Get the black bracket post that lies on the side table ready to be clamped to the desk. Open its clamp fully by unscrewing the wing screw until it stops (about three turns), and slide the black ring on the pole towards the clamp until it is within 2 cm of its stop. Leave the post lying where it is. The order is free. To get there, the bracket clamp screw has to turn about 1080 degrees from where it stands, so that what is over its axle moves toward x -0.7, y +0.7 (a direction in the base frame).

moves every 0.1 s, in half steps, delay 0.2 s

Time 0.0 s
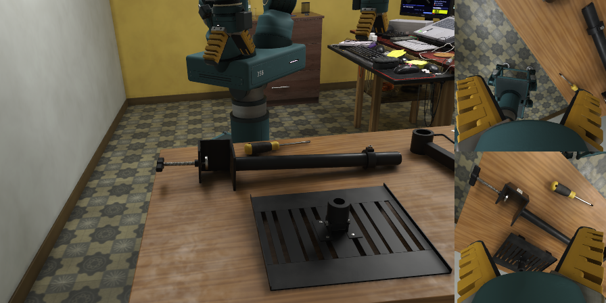C524 R501544478500600500565500576087e479448545 L599544529500600500435500424087e586461605

hold
R500504500 L500504500
R500518500e500518500 L500518500e500518500
R500534500e500536500 L500534500e500536500
R500548500e500546500 L500548500e500546500
R500554500e500548496 L500554500e501548498
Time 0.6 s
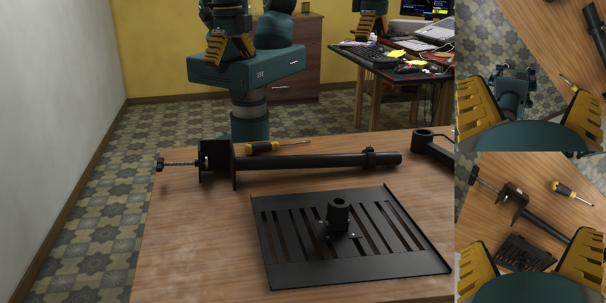C524 R501546478500600500565500576087e479449544 L599546529500600500435500424087e586462605

R500554500e500546496 L500554500e501546498
R500544500e501544498 L500544500e500544500
R501538498e501540503 L500540500e500540500
R500540500e500542500 L499542502e500542500
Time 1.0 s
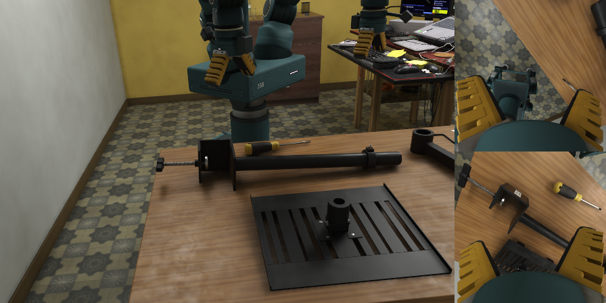C524 R501558478500600500565500576087e479459544 L599557528500600500435500424087e586472604

R500540500e499542502 L500540500e500542500
R500530500e499538506 L501528498e498538503
hold
hold
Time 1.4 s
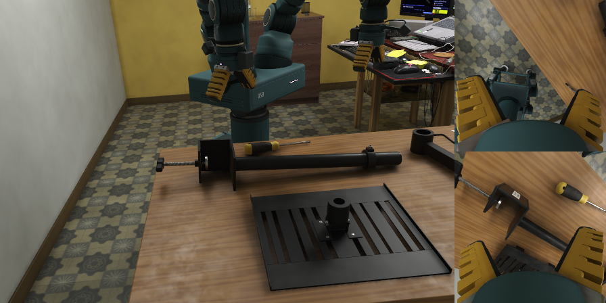C524 R501566478500600500565500576087e479468544 L599566528500600500435500424087e586481604

hold
hold
hold
R512502500500510500500
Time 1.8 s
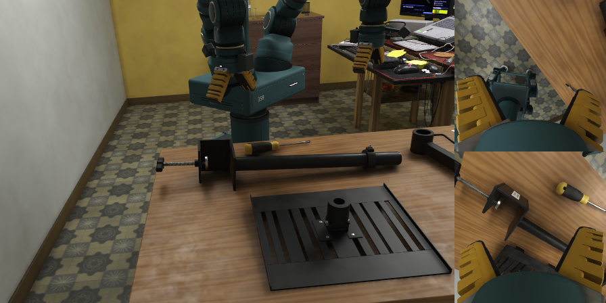C524 R501566478500600500565500576087e479470545 L599566528500600500434500424087e586483605

R527504497500522500500
R557508494499540502500
R581512492499560502500
R602514493499576502500
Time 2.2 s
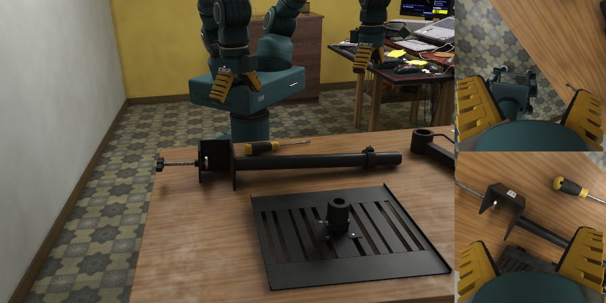C524 R505567477500600500573500568087e480471544 L599566529500600500435500424087e586483605

R612516491499586502500
R619520491499590502500
R620522489497592501487
R617524490497592501500
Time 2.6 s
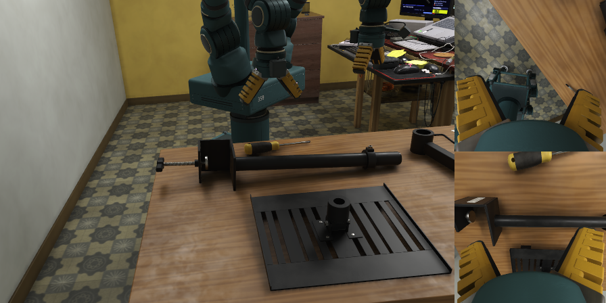C524 R527570476498600500598502518087e490474538 L599566528500600500434500424087e586483605

R616524492497592501500
R617526490496592502500
R619530491496592502500
R614538491495590501500
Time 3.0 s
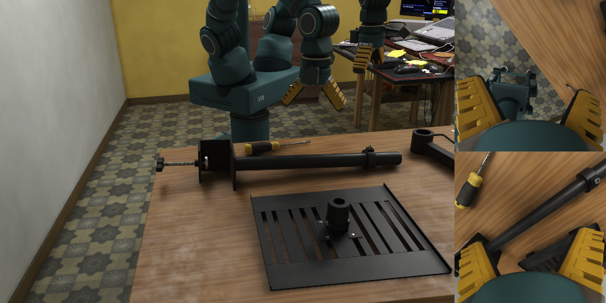C524 R552575473497600500588503452082e508481532 L599566529500600500435500424087e586483605

R610544490495590501500
R593550492495582501500
R573552494496570500500
R544546496496552500500
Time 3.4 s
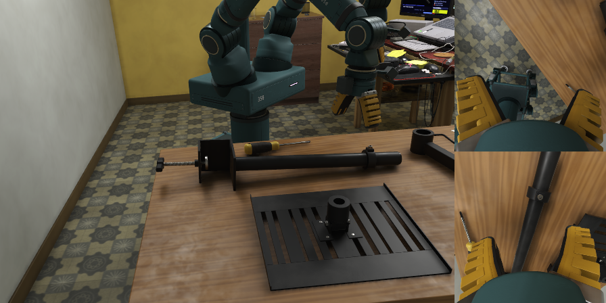C524 R576583471495600500540502409075e530492530 L599566528500600500434500424087e586483605

R518534497498530499500
R503518499498514499500
hold
hold
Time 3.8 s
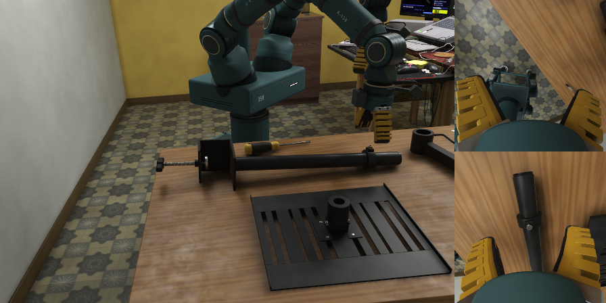C524 R584592471494600500508501400075e541502530 L599566529500600500435500424087e586483605

hold
R500508500
R500520500
R497538501
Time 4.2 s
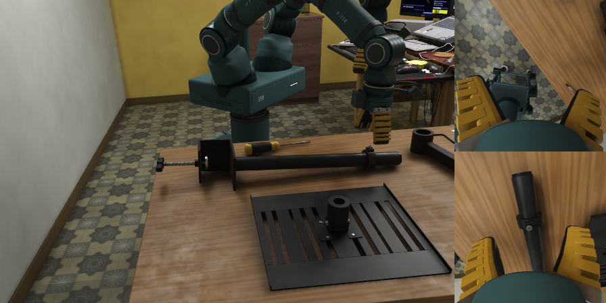C524 R584592471495600500508500400075e541503530 L599566528500600500435500424087e586483605

R496552502
R496560502
R499556502e504530486
R500542500
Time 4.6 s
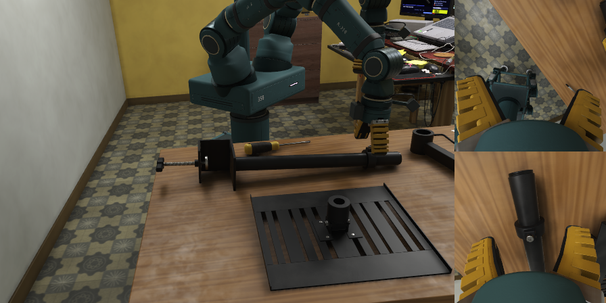C524 R584601471494600500508500400075e543506528 L599566528500600500434500424087e586483605

R498526499
R500512500
hold
hold
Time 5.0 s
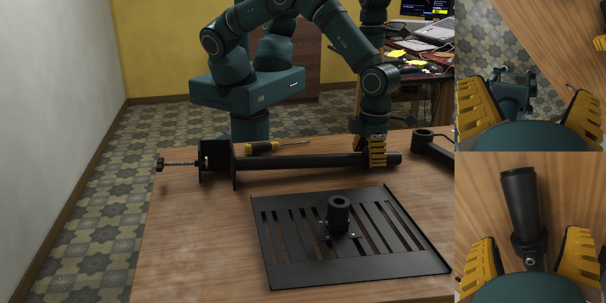C524 R583609471494600500508500400075e544511526 L599566528500600500434500424087e586483605

R500500500500500500463
hold
hold
hold
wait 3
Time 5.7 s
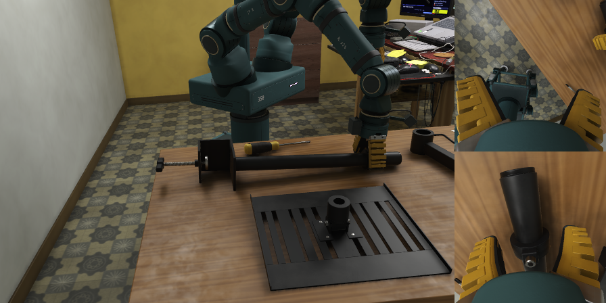C524 R583609471495600500508500400063e544512526 L599566528500600500435500424087e586483605

hold
hold
R500502500500500500493
hold
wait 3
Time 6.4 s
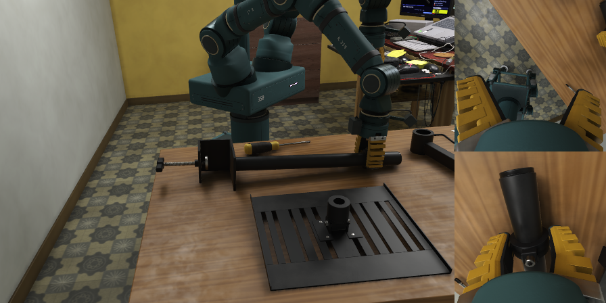C524 R583609471495600500508500400047e544511526 L599566529500600500435500424087e586483605

hold
R491504499
R479508499500500500504
R455508497
R433508495
R414506493502502501490
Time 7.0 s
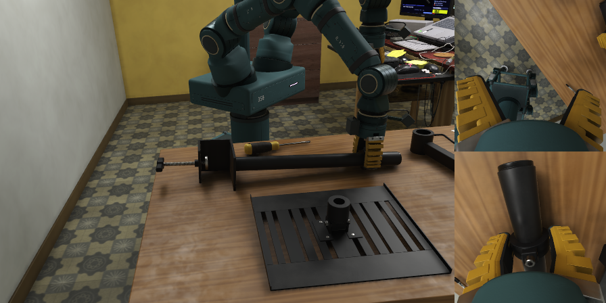C524 R581609471495600499508500400047e543511526 L599566529500600500435500424087e586483605

R406504491
R401502491
R403500492
R405500493
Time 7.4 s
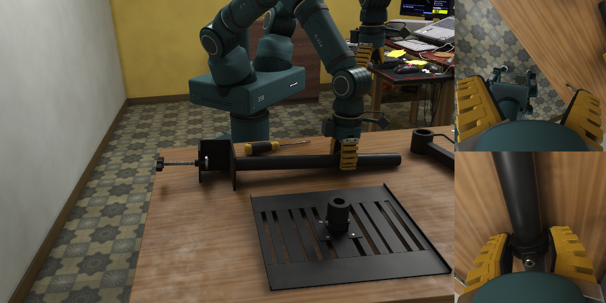C524 R565609470496600500508500400047e535505524 L599566529500600500435500424087e586483605

R403502492
R401502491
R403500492
R403500492
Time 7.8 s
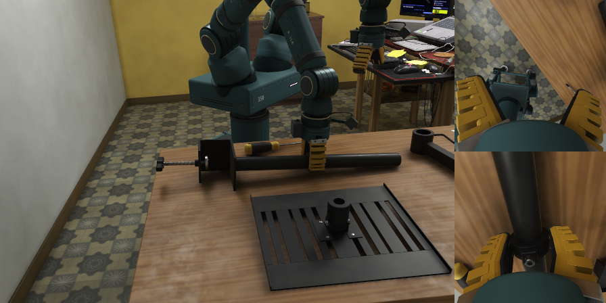C524 R544607468496600500508500400047e522498522 L599566529500600500434500424087e586483605

R405502493
R412502492
R425502493
R445504495
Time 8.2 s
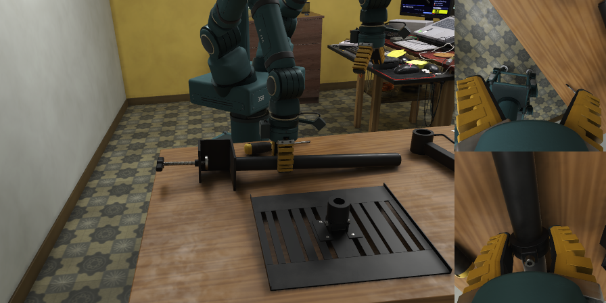C524 R527606467495600500508500400047e514495521 L599566529500600500435500424087e586483605

R463504497499502502523
R480504498
hold
hold
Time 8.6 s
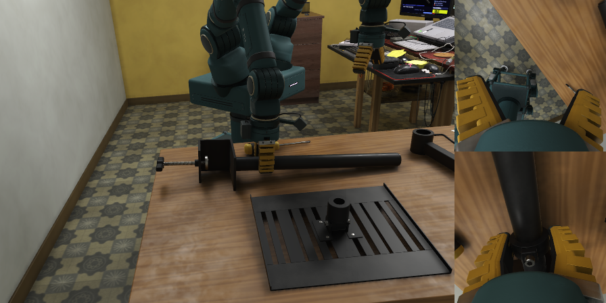C524 R517605466495600499508500400047e508493521 L599566529500600500434500424087e586483605

hold
hold
hold
hold
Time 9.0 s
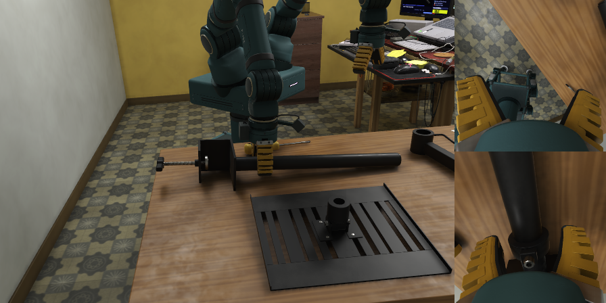C524 R517606466495600500507500400069e507493520 L599566528500600500434500424087e586484605

hold
R500486500500504496500
R500470500502510489500
R493444500503522479500e444468516
R484422500504532470500e422458526
R463406497507540460500
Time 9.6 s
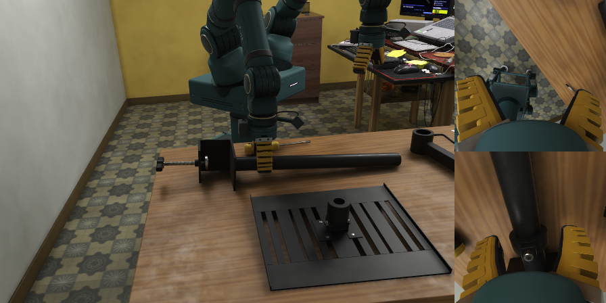C524 R517603466498600500504500400070e505492521 L599566528500600500435500424087e586483605

R444404497512542456500
R421412496517544455500
R405426495521544452470
R392446494526544452500
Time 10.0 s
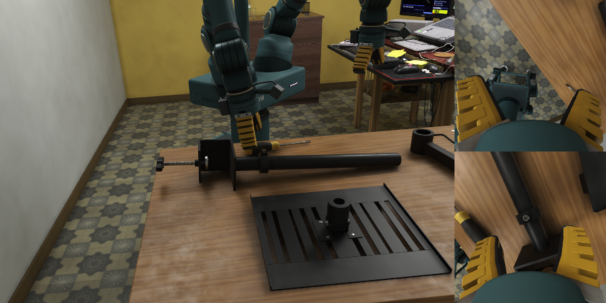C524 R510585466524597502478508403070e488483528 L599566529500600500435500424087e586484605

R383462494528542452500
R379480494532540454500
R379494494534536455500
R380510495538532455500
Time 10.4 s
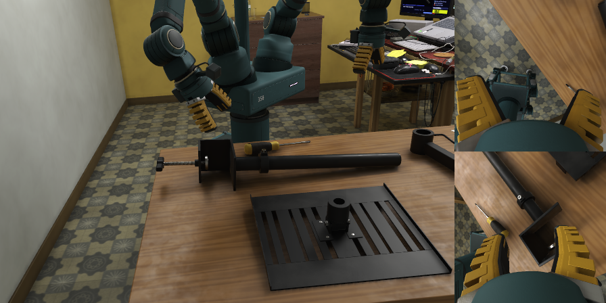C524 R488573465556583505456535417048e473483530 L599566529500600500435500424087e586483605

R378526495541532454500
R382544496543528454500
R394556495545524455500
R411574497546520457500
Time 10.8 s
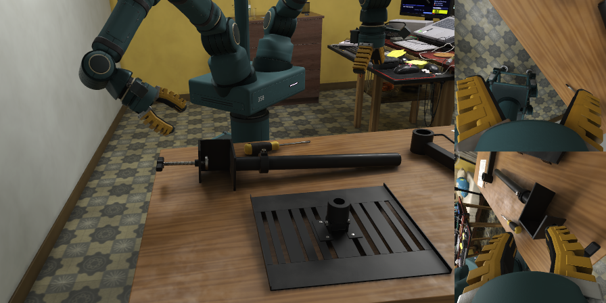C524 R463574464580559507455568443041e459499522 L599566529500600500435500424087e586483605

R427586499546516457500e414684500
R456576500536510466500e433658516
R479562504529508475500e457618519
R501550503523504481500e472596520
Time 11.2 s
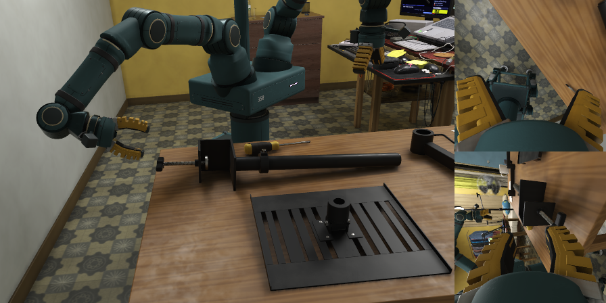C524 R444587462595529509474593475041e443533518 L599566528500600500434500424087e586483605

R503546502519504483500e475586527
R506534501515504486500e483564520
R517522503513502489500e495528509
R518510501509502493500
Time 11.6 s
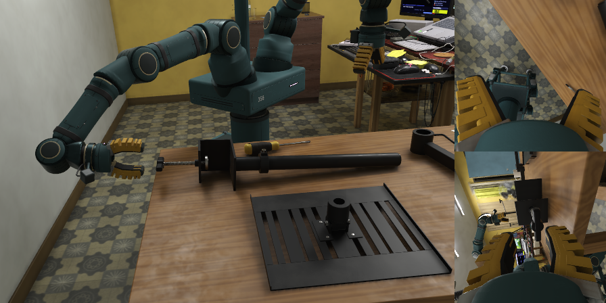C524 R442599463599512509488599493041e435555522 L599566528500600500434500424087e586483605

hold
hold
hold
R511502502502500501500
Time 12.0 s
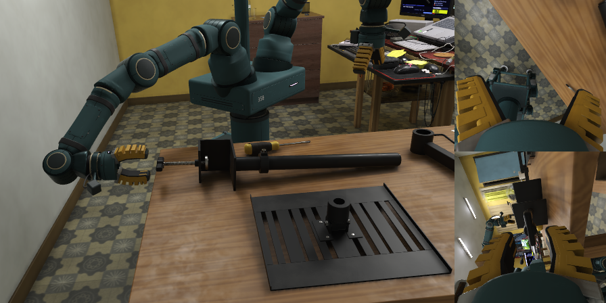C524 R444602463599506508494600499041e434559524 L599566528500600500435500424087e586484605

R521502503504500500500
R529502506
R530502504
R527502502
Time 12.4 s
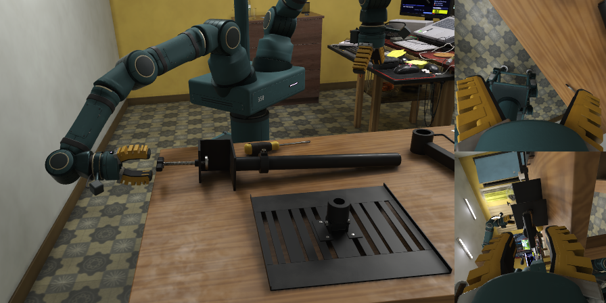C524 R447602464599507508493600501041e434556523 L599566528500600500435500424087e586484605

R518502501
R509502501
hold
hold
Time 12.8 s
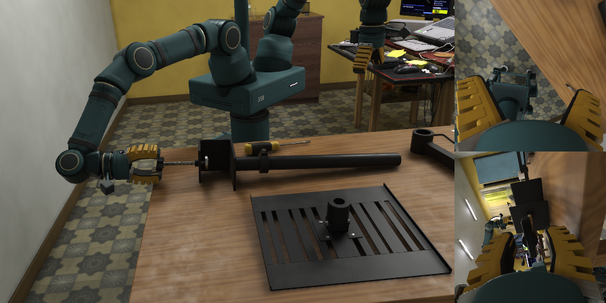C524 R452602464599507508493600501041e434551523 L599566528500600500434500424087e586484605

R500500500500500500465
hold
hold
hold
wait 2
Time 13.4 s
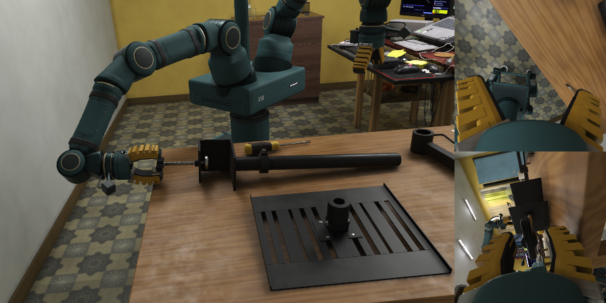C524 R452602464599507508493600501037e434551523 L599566528500600500435500424087e586484605

hold
hold
R502502501469498498500
R500502500436496495500
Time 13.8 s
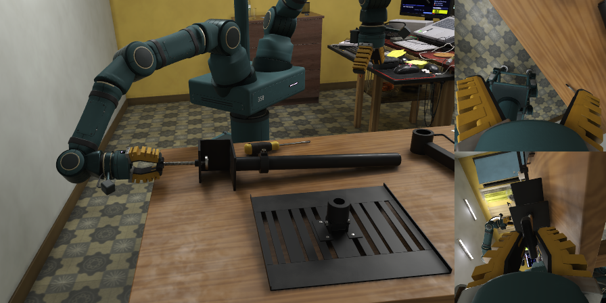C524 R452602464599507508493600501016e434551523 L599566529500600500435500424087e586484605

R500502500407494492500
R500502500387492491500
R500502500380492492500
R500502500381492490500
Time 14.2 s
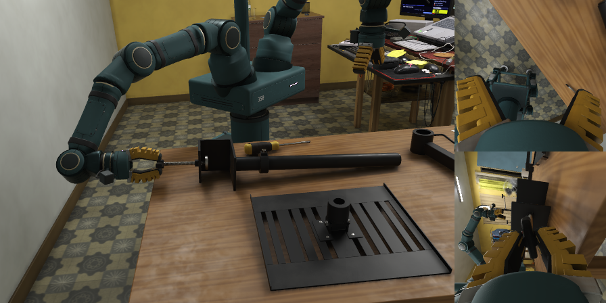C524 R452602464599506508497592462016e433552524 L599566529500600500435500424087e586484605

R500502500379492489500
R500502500378492491500e485514514
R500502500376492490500
R500502500381492490500
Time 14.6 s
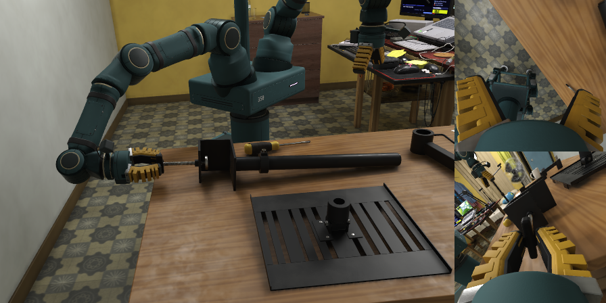C524 R452602464599506508506530405016e431553526 L599566529500600500435500424087e586484605

R500502500378492491500
R500502500378492491500
R500502500378492491500
R500502500382492491500
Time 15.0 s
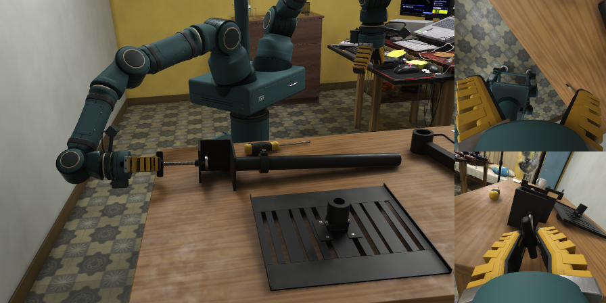C524 R452602464599507508510443418016e428556529 L599566529500600500435500424087e586483605

R500502500407494492500
R500502500439496494528
R501502498469498498500
R503502499488498500500
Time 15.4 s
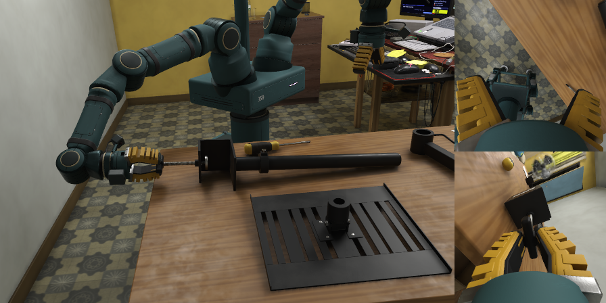C524 R452602464600506508507402484016e426559531 L599566529500600500435500424087e586483605

hold
R500500500
hold
hold
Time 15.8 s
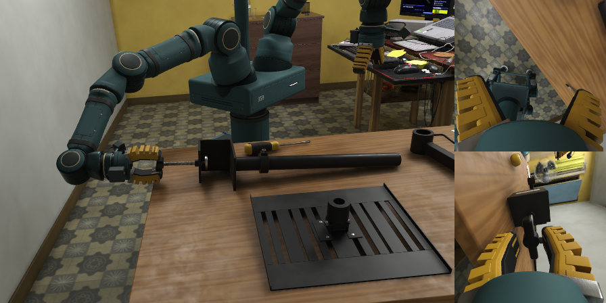C524 R452602464599506508507400499041e426559531 L599566528500600500435500424087e586483605

hold
R489500498527502502500
R479498497555504505500
R476498497586506507500
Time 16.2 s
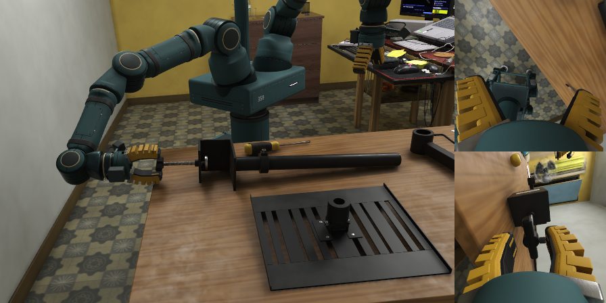C524 R452602464599506508507400497041e426559531 L599566528500600500435500424087e586483605

R479498499609508508500
R488500500618508509500
R496500500621508511500
R500500500619508510500e504494493
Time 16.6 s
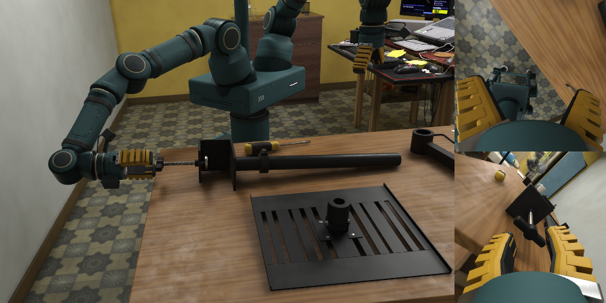C524 R447602464599506508510424435041e429560529 L599566528500600500435500424087e586483605

R500498500622508509500
R500500500625508509500
R501500498624508510500
R500500500619508510500
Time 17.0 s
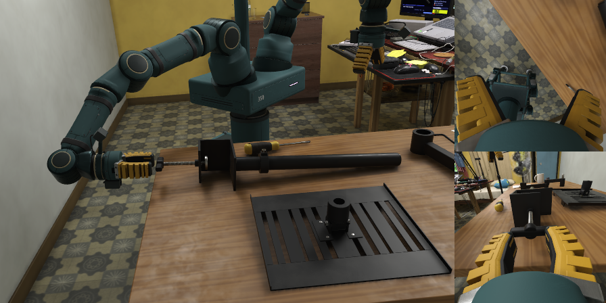C524 R447602464599507508508503400041e430558527 L599566529500600500435500424087e586483605

R502500501622508509500
R513502501622508509500
R525502501619508510500
R527502502599506509500
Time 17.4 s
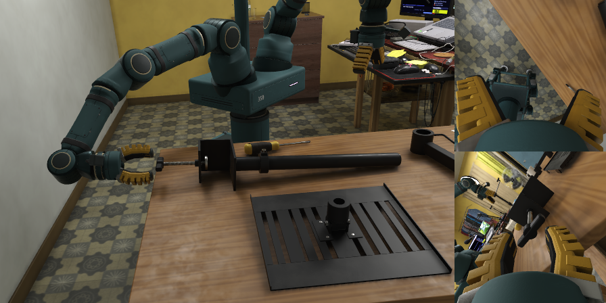C524 R447602464599506508500579439041e432557525 L599566529500600500435500424087e586483605

R520502502570506507465
R511500502540504503500
hold
R500500500
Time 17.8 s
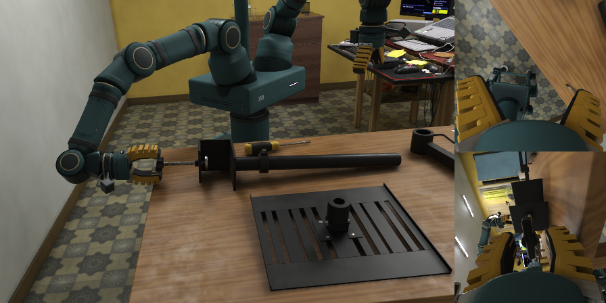C524 R452602464599507508493600499041e433552523 L599566528500600500434500424087e586483605

hold
hold
R503502499496498500500
R501502498469498498500
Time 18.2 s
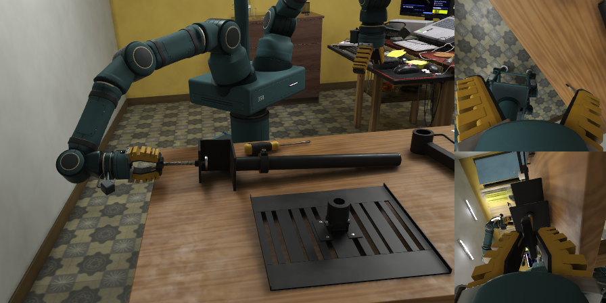C524 R452602464600506508494600502016e433551523 L599566529500600500435500424087e586483605

R500502500438496496500
R500502500406494494500e485508514
R500502500389492491500
R500502500382492491500
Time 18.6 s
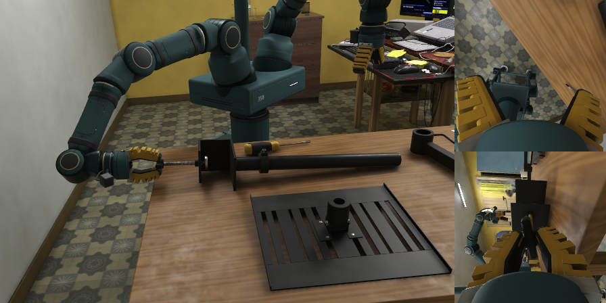C524 R452602464599507508496595471016e433551524 L599566529500600500435500424087e586483605

R500502500378492491500
R500502500376492490500
R500502500379492489500
R500502500381492490500
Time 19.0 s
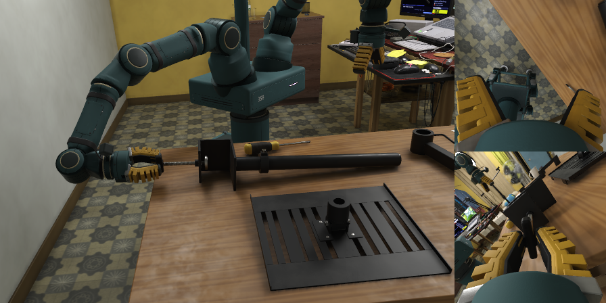C524 R452602464599507508505539408016e430553527 L599566529500600500435500424087e586483605

R500502500378492491500
R500502500381492490500
R500502500378492491500
R500502500376492490500
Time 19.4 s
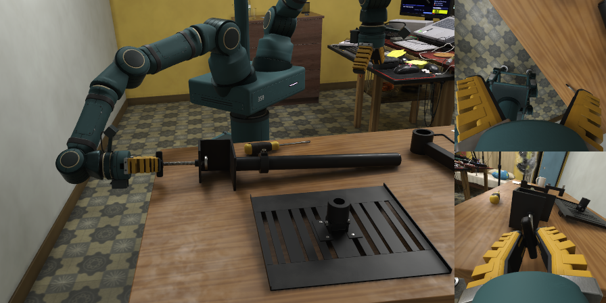C524 R452602464599507508510454412016e428556529 L599566529500600500435500424087e586483605

R500502500385492490500e491520516
R500502500407494492500
R500502500436496495528
R500502500469498498500
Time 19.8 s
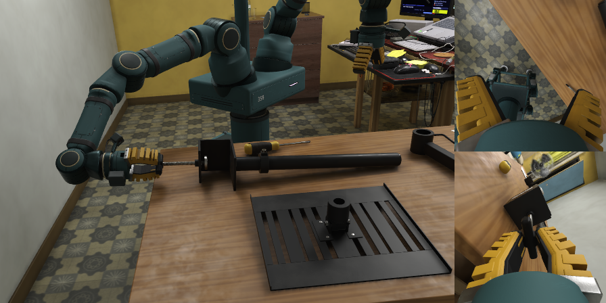C524 R452602464600506508508403478016e426559531 L599566529500600500435500424087e586483605

R500502500488498500500
hold
hold
hold
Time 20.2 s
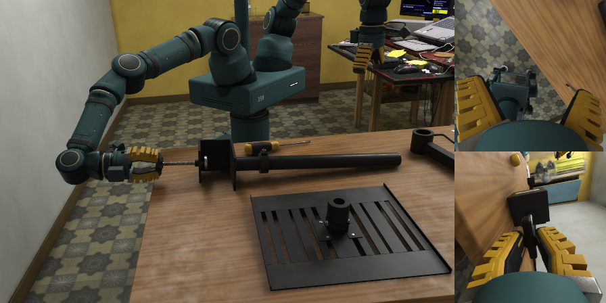C524 R452602464599506508507400499029e426561532 L599566528500600500435500424087e586483605

hold
hold
R489498498527502502500
R480498498555504505500
R476498497586506507500
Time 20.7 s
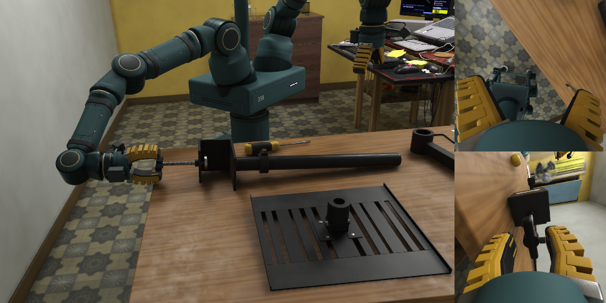C524 R452602464599506508507400499041e426561532 L599566528500600500435500424087e586483605

R480498498606508509500
R487500499619508510500
R496500500622508509500
R500500500620508508500
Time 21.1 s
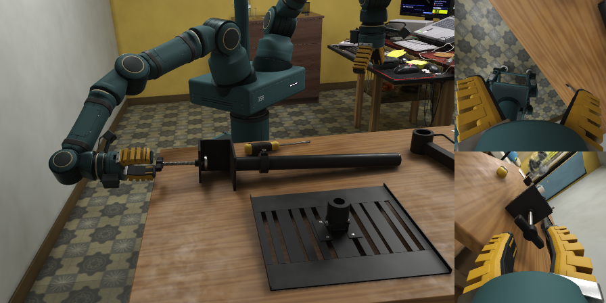C524 R447602464599507508510417445041e428561530 L599566528500600500435500424087e586483605

R500500500622508509500
R500500500621508511500
R500500500619508510500
R500500500622508509500
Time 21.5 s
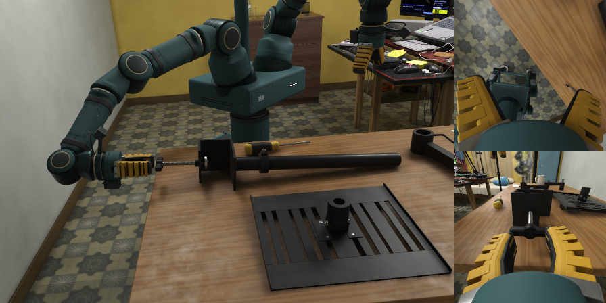C524 R447602464599506508508492401041e430559527 L599566529500600500435500424087e586483605

R504500500620508508500
R513500501619508510500e500482500
R524502503619508510500
R526502504600506508500
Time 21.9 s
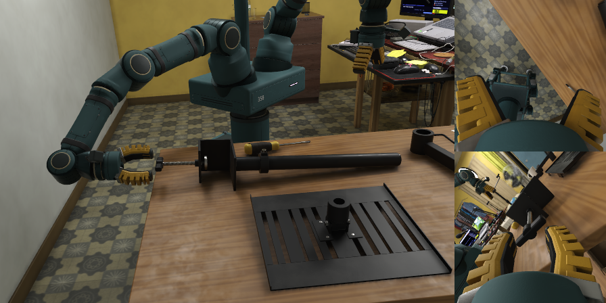C524 R447602464599506508501572430041e432557525 L599566528500600500435500424087e586483605

R520502502569504506465
R512502500537502503500
hold
R500500500502500501500
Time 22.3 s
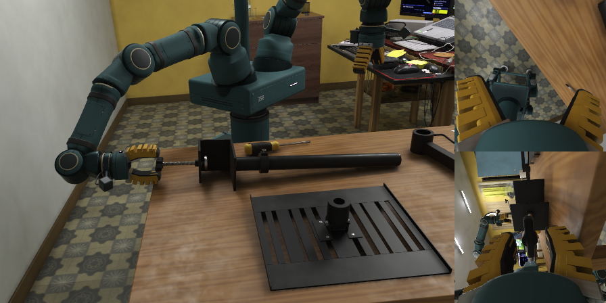C524 R451602464599506508494600495041e432553525 L599566528500600500435500424087e586483605

hold
hold
R500502500496500500500
R500502500469498498500
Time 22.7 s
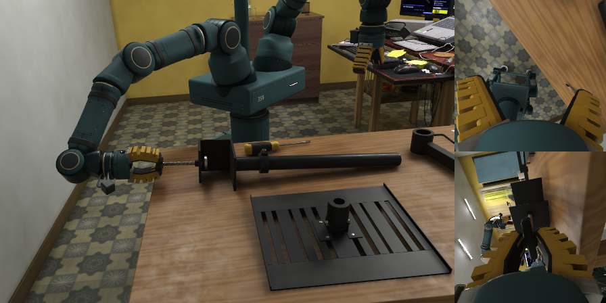C524 R452602464599507508493600500016e432552524 L599566529500600500435500424087e586483605

R500502500439496494500
R500502500407494492500
R500502500389492491500
R500502500378492491500
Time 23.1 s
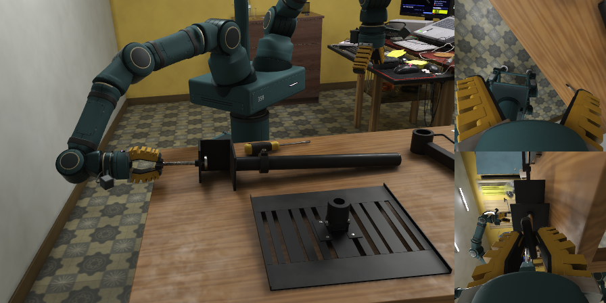C524 R452602464599507508495598478016e432552525 L599566529500600500435500424087e586483605

R500502500376492490500
R500502500379492489500
R500502500376492490500
R500502500379492489500
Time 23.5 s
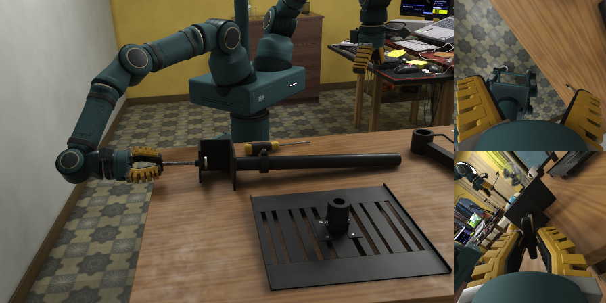C524 R452602464599507508504549413016e430554527 L599566529500600500435500424087e586483605

R500502500378492491500e486518515
R500502500378492491500
R500502500376492490500
R500502500379492489500
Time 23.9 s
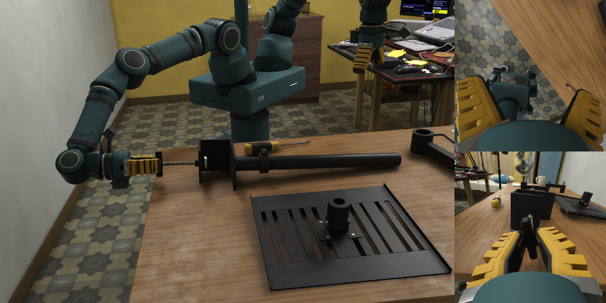C524 R452602464599507508510464407016e428557529 L599566529500600500434500424087e586483605

R500502500385492490500
R500502500407494492500
R500502500440496495528
R500502500469498498500
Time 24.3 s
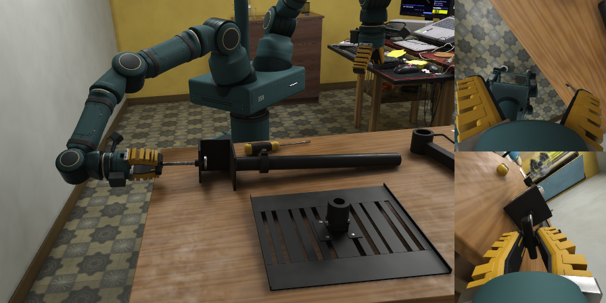C524 R451602464599506508508405471016e426560532 L599566529500600500435500424087e586483605

hold
hold
hold
hold
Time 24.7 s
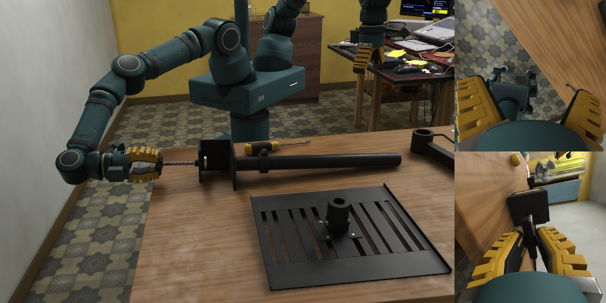C524 R451602464599506508506400499016e425561533 L599566529500600500435500424087e586483605

hold
hold
R489498498524502503500
R478498498555504505500
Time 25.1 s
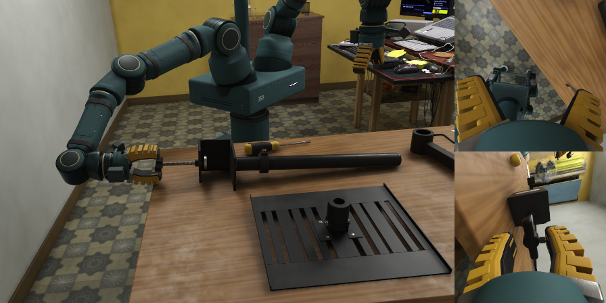C524 R451602464599506508506400499041e425561533 L599566529500600500435500424087e586483605

R475498499586506507500
R480498498606506509500
R488498497618508509500
R496500500622508509500
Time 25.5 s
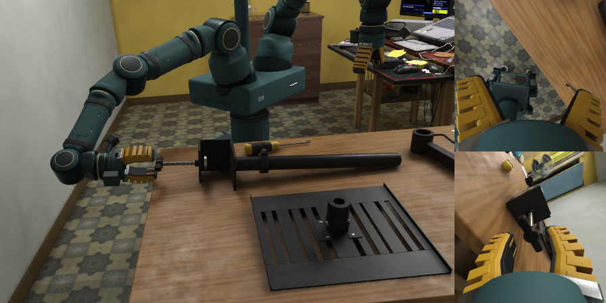C524 R448602464599507508509408463041e427561531 L599566528500600500435500424087e586483605

R500500500622508509500
R500500500622508509500
R500500500622508509500e503496495
R500500500624508510500
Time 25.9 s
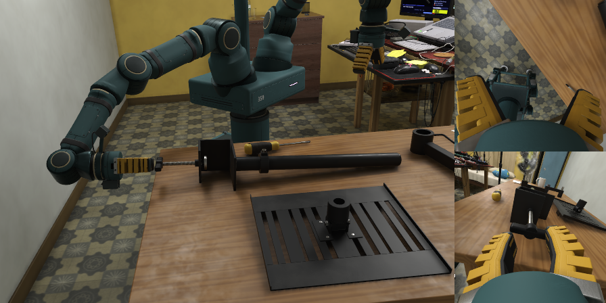C524 R446602464599506508510469405041e429560528 L599566528500600500434500424087e586483605

R500502500621508511500
R503500499619508510500
R513500501622508509500
R525500501616508508500
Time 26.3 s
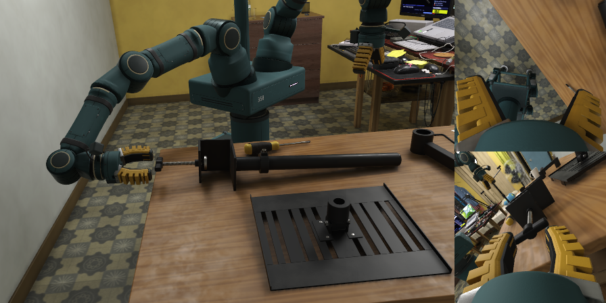C524 R446602464599507508503555416041e430559527 L599566528500600500435500424087e586484605

R527502502597506508500
R520502502573504506465
R511502502539502504500
hold
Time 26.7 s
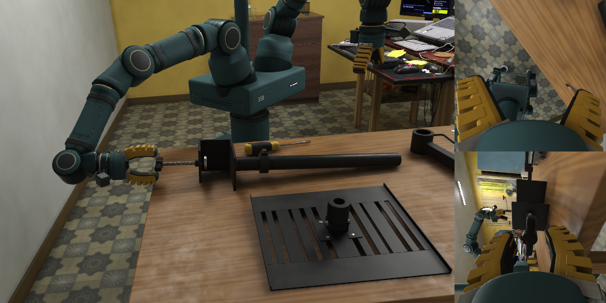C524 R450602464599506508495599484041e432554525 L599566528500600500434500424087e586484605

R500500500502502501500
hold
R500502500500500500500
R500502500496498500500
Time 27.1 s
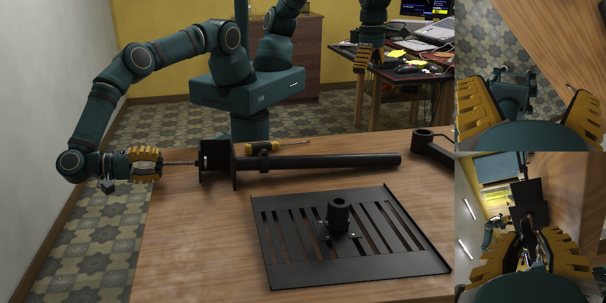C524 R452602464599507508493600501018e432552524 L599566529500600500435500424087e586484605

R500502500469498498500
R500502500436496495500
R500502500407494492500
R500502500387492491500e486514512
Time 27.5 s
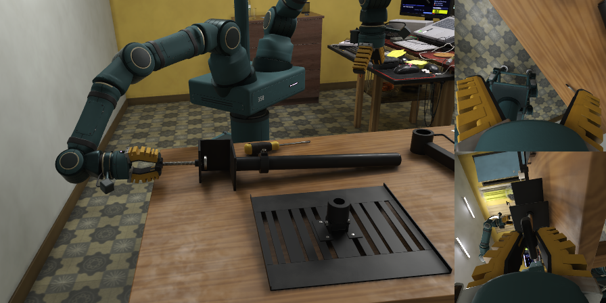C524 R451602464599507508494600493016e432552525 L599566529500600500434500424087e586484605

R500502500378492491500
R500502500376492490500
R500502500381492490500
R500502500378492491500
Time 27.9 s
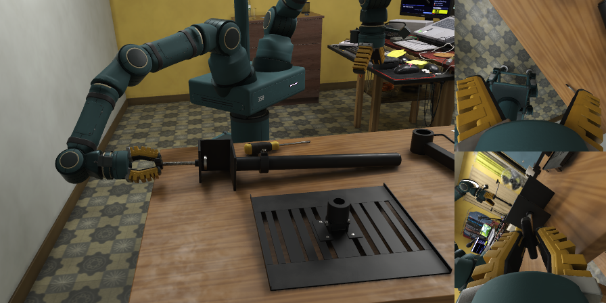C524 R451602464599507508501567425016e429554527 L599566529500600500435500424087e586484605

R500502500376492490500
R500502500378492491500
R500502500378490491500
R500502500378490491500e492524514
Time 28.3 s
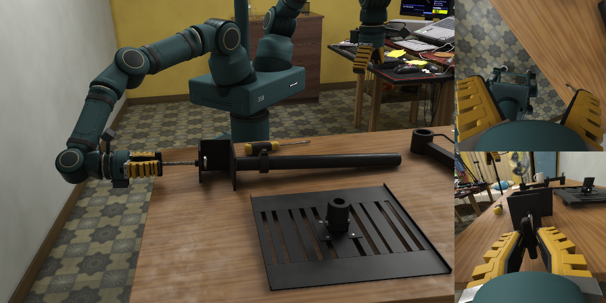C524 R451602464599507508508485402016e427556529 L599566529500600500434500424087e586484605

R500502500379492489500
R500502500385492490500
R500502500407494492500
R500502500438496496528
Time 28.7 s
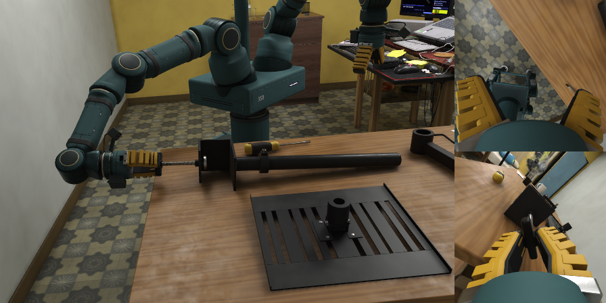C524 R451602464599506508509409461016e425561533 L599566529500600500435500424087e586483605

R500502500467498497500
hold
hold
hold
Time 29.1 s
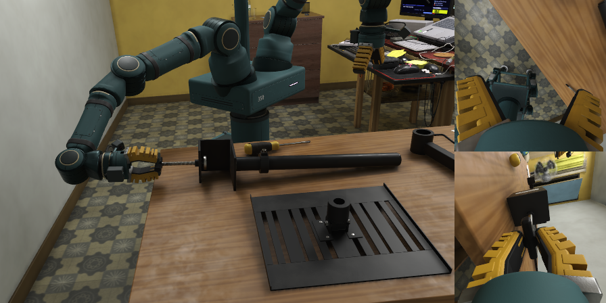C524 R451602464599506508506400498016e425563533 L599566529500600500435500424087e586483605

hold
hold
hold
R489498498524502503500
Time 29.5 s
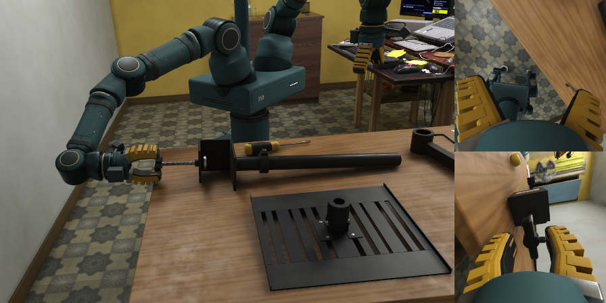C524 R451602464599506508506400499041e425563533 L599566528500600500435500424087e586483605

R479498497554504506500
R476498497586506507500
R479500499609506508500
R487500499620508508500
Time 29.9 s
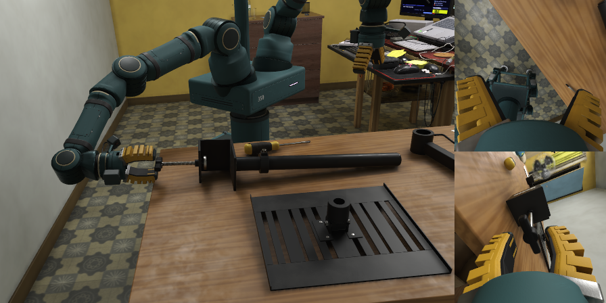C524 R448602464599507508509404473041e426562532 L599566528500600500435500424087e586483605

R496500500622508509500
R500500500622508509500
R500500500619508510500
R500500500622508509500
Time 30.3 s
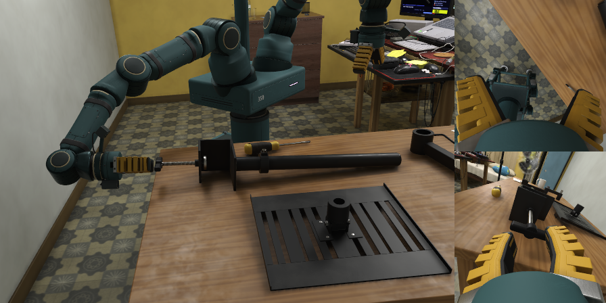C524 R446602464599507508510459409041e429562529 L599566528500600500435500424087e586483605

R502500501622508509500
R500500500622508509500e504494498
R502500501621508511500
R513502501619508510500
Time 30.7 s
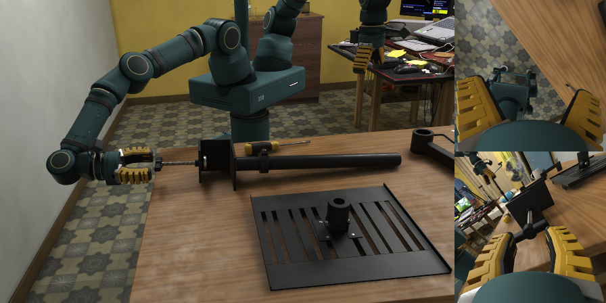C524 R446602464599506508504546411041e430559527 L599566528500600500434500424087e586483605

R525500501618508509500
R527502502600506508500
R520502502570504507465
R511502502539502504500
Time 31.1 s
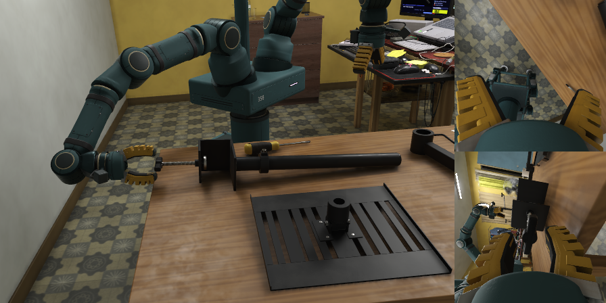C524 R450602464599506508496597476041e431556526 L599566528500600500435500424087e586483605

hold
hold
R500498500500500500500
R500502500
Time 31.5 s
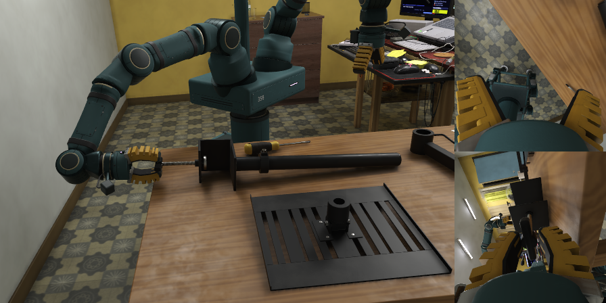C524 R452602464599506508493600501018e431553525 L599566529500600500435500424087e586483605

R500502500494500499500
R500502500469498498500
R500502500438496496500
R500502500409494493500
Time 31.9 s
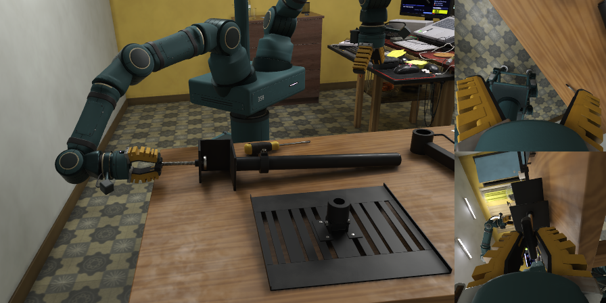C524 R451602464599506508494600497016e431553525 L599566529500600500435500424087e586483605

R500502500389492491500
R500502500379492489500e486518515
R500502500379492489500
R500502500379492489500
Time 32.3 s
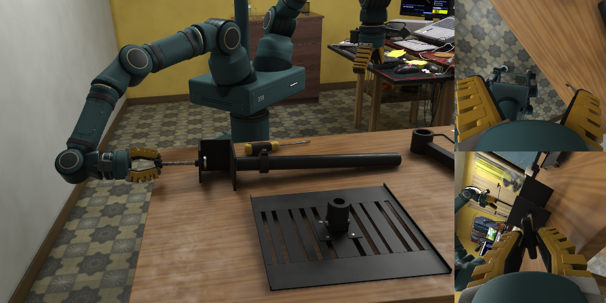C524 R451602464599507508501575433016e430554527 L599566529500600500435500424087e586483605

R500502500378492491500
R500502500376492490500
R500502500376492490500
R500502500378492491500
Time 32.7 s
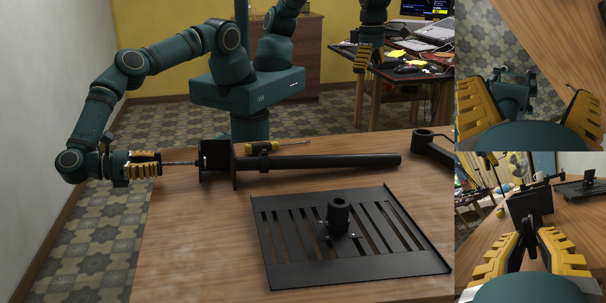C524 R451602464599507508508496400016e428557529 L599566529500600500435500424087e586483605

R500502500378492491500
R500502500379492489500e492526514
R500502500383492489500
R500502500407494492500
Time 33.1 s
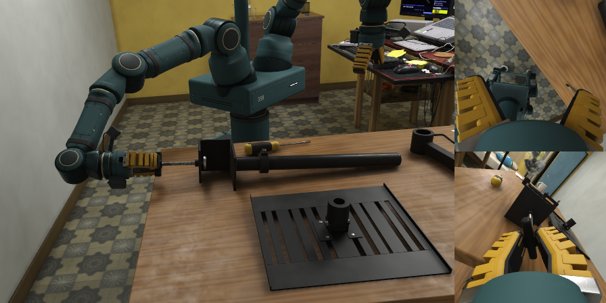C524 R451602464599507508510420441016e426560532 L599566529500600500435500424087e586483605

R500502500438496496528
R500502500469498498500
hold
hold
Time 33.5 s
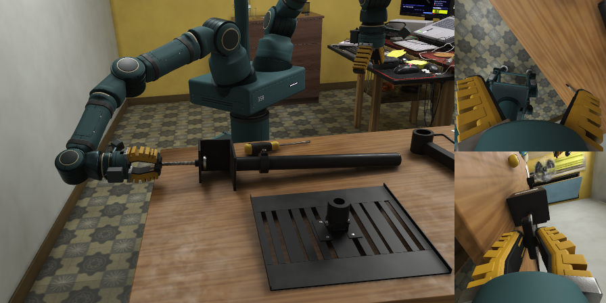C524 R451602464599506508507400497016e425564534 L599566529500600500435500424087e586483605

hold
hold
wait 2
R489498498527502502500
R479498499557504506500
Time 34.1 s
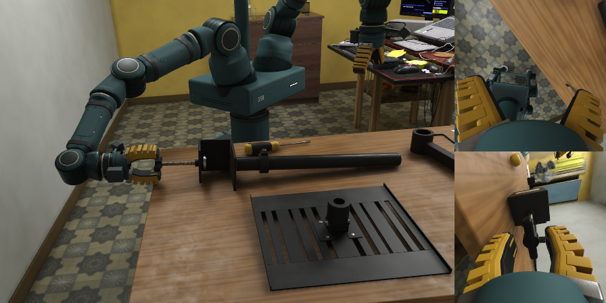C524 R451602464599506508506400499041e425564534 L599566528500600500435500424087e586483605

R476498497586506507500
R480498498607506507500
R487500499619508510500
R496500500619508510500
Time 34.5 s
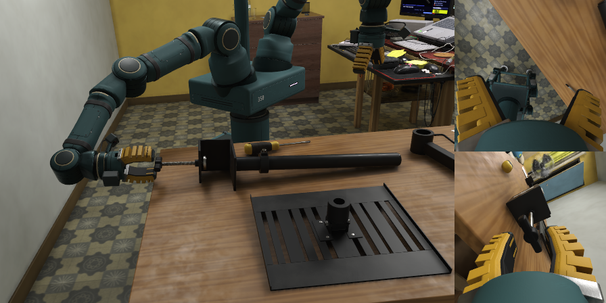C524 R448602464599507508509408462041e426563532 L599566529500600500435500424087e586483605

R500500500622508509500
R503500499620508508500
R500500500624508510500
R499500502624508510500
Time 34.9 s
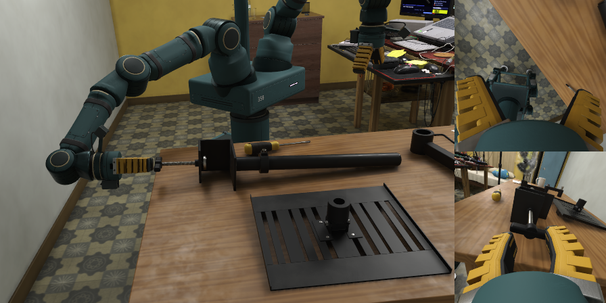C524 R446602464599506508509470405041e429562529 L599566529500600500435500424087e586483605

R500500500622508509500e505494496
R503500499619508510500
R513502501624508510500
R525502501618508509500
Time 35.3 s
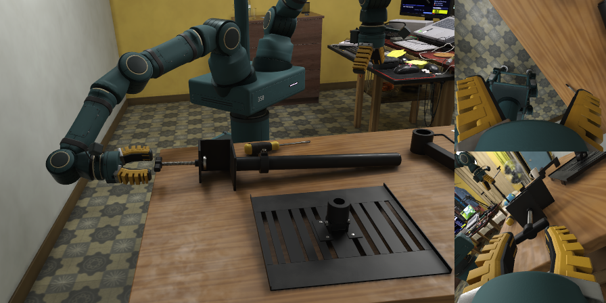C524 R446602464599506508503556417041e430560528 L599566528500600500435500424087e586483605

R527502502600506508500
R520500502573504506465
R511500502542504504500
R502500501515502502500
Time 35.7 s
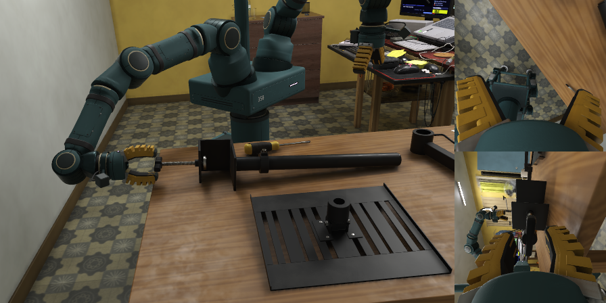C524 R450602464599506508495599485041e431555526 L599566528500600500435500424087e586483605

hold
hold
hold
R503502499496500500500
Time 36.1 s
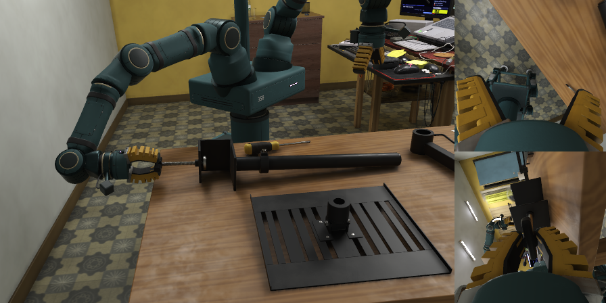C524 R451602464599507508493600504017e431553526 L599566529500600500435500424087e586483605

R503502499472498497500
R502502501440496495500
R500502500411494494500e487512513
R500502500389492491500
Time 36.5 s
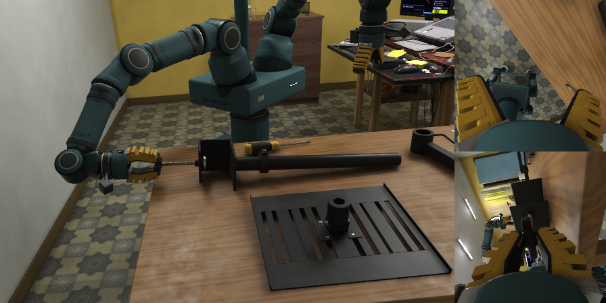C524 R451602464600506508494600496016e431554526 L599566529500600500435500424087e586483605

R500502500378492491500
R502502501378492491500
R502502501378492491500
R502502501379492489500
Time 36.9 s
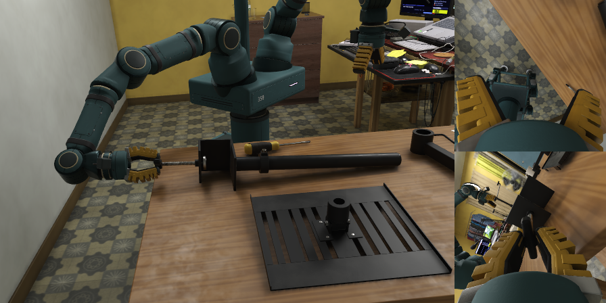C524 R451602464599507508501570429016e428556528 L599566529500600500435500424087e586483605

R502502501378492491500
R500502500378492491500
R500502500376490490500
R503502499378490491500e494524515
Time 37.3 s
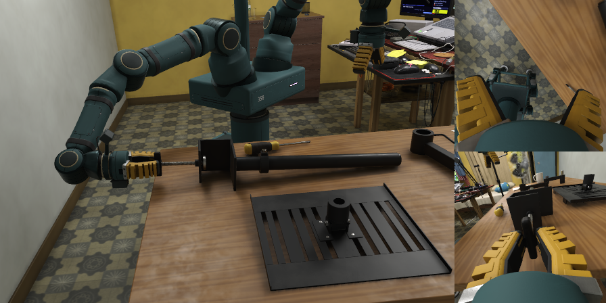C524 R451602464600506507508490401016e427558531 L599566528500600500435500424087e586483605

R503502499378492491500
R502502501381492490500
R502502501398494491500
R503502499421494493500
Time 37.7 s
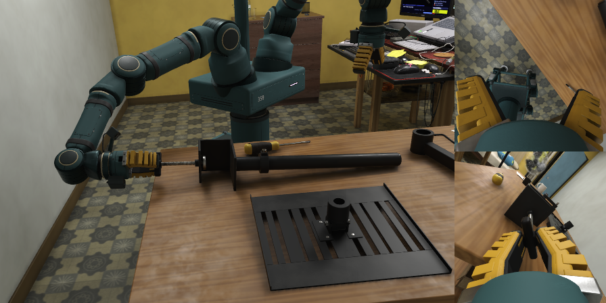C524 R451602464599507508510416447016e425563533 L599566529500600500434500424087e586483605

R503502499440496495500
R503502499455496497500
R502502501469498498500
R502502501478498498500
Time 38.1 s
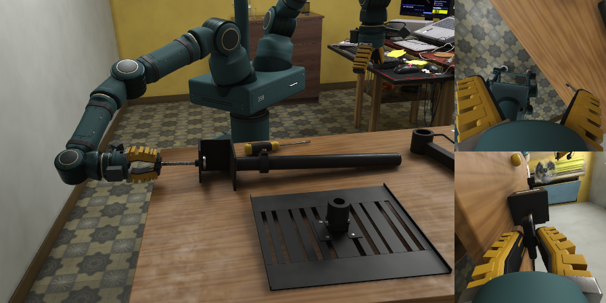C524 R451602464599506508506400505016e425565535 L599566529500600500434500424087e586483605

R500502500488500500500
hold
hold
R501502498500500500529
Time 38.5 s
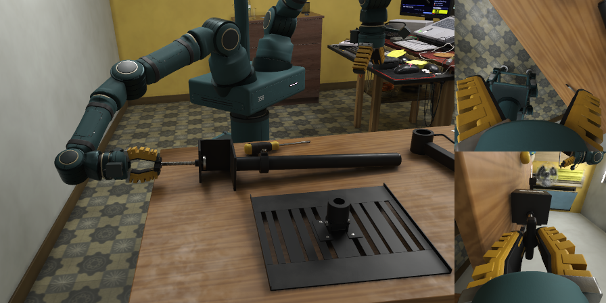C524 R451602464599506508505403523016e424566535 L599566529500600500435500424087e586483605

hold
hold
hold
hold
hold
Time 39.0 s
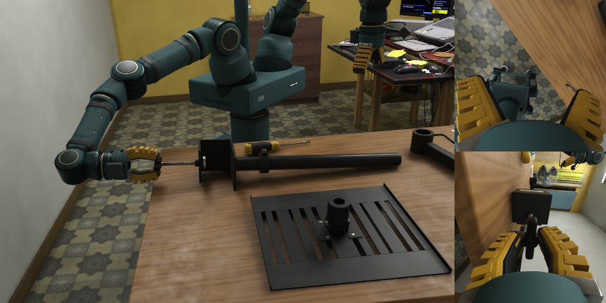C524 R451602464599507508505403523033e425566535 L599566528500600500435500424087e586483605

R499500502
R493498500
R484496500
R470490496
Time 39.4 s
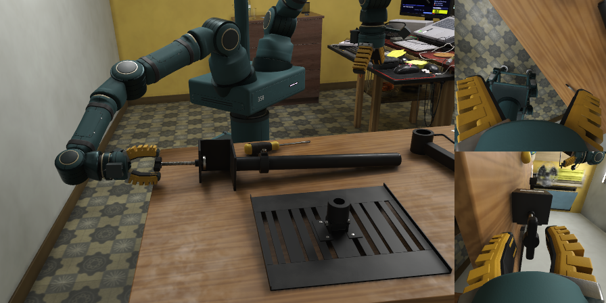C524 R451602464599507508505403523042e424566535 L599566528500600500435500424087e586483605

R458482496
R460462497
R472444497500500500540
R482434499500500500540
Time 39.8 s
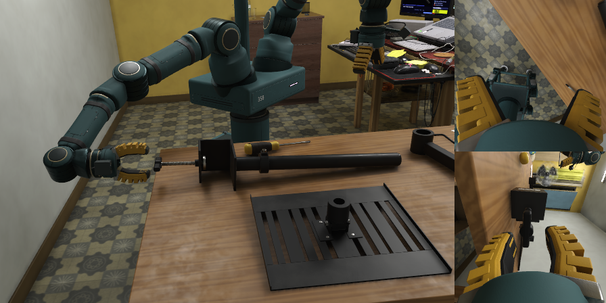C524 R444599464599507508505403523042e426566533 L599566528500600500435500424087e586483605

R493430500500500500540
R498436499500500500540
R498444499500500500539
R500460500
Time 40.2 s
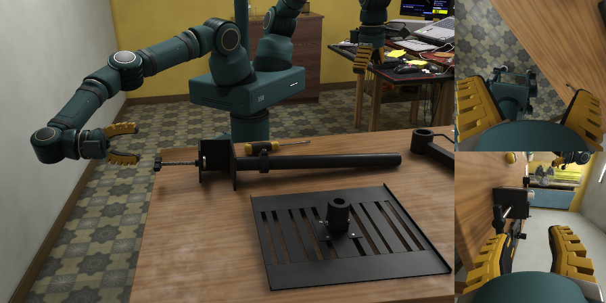C524 R441584463599507508505403523071e423556535 L599566529500600500435500424087e586483605

R499474502
hold
hold
R501500498
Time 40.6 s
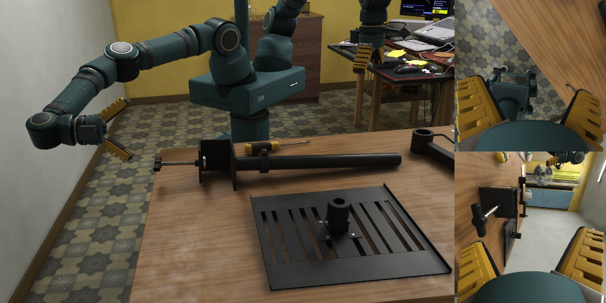C524 R440578464599507508505403523087e421552536 L599566529500600500435500424087e586483605

hold
hold
hold
hold
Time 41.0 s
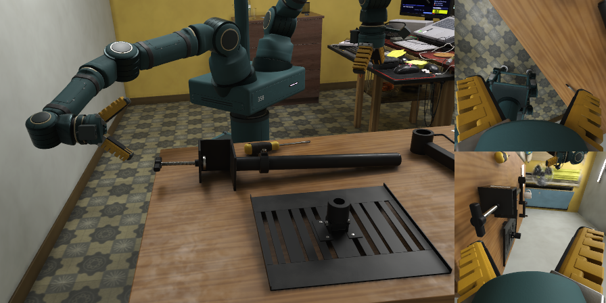C524 R441578463599507508505403523087e421552536 L599566528500600500434500424087e586483605

hold
hold
hold
hold
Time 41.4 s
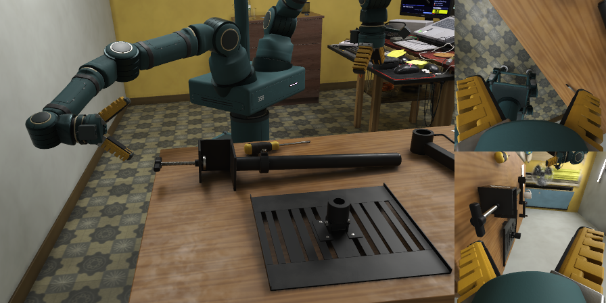C524 R441578463599507508505403523087e421552536 L599566528500600500435500424087e586483605

hold
hold
hold
hold
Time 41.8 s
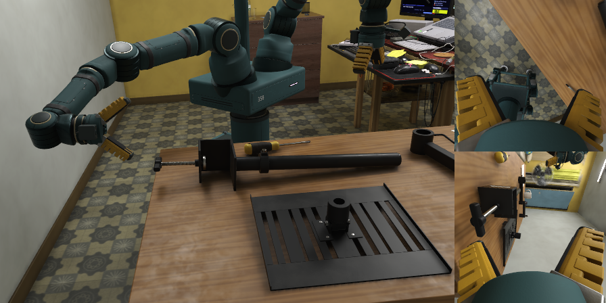C524 R441578463599507508505403523087e421552536 L599566528500600500435500424087e586483605

hold
hold
hold
hold
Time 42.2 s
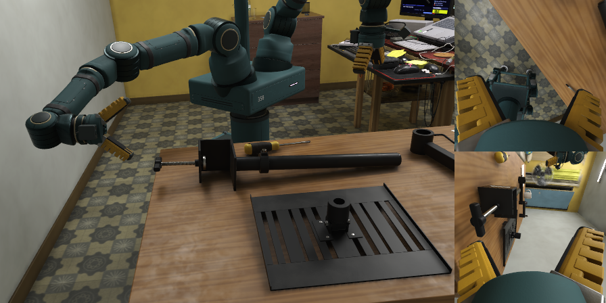C524 R441578463599507508505403523087e421552536 L599566528500600500435500424087e586483605

done
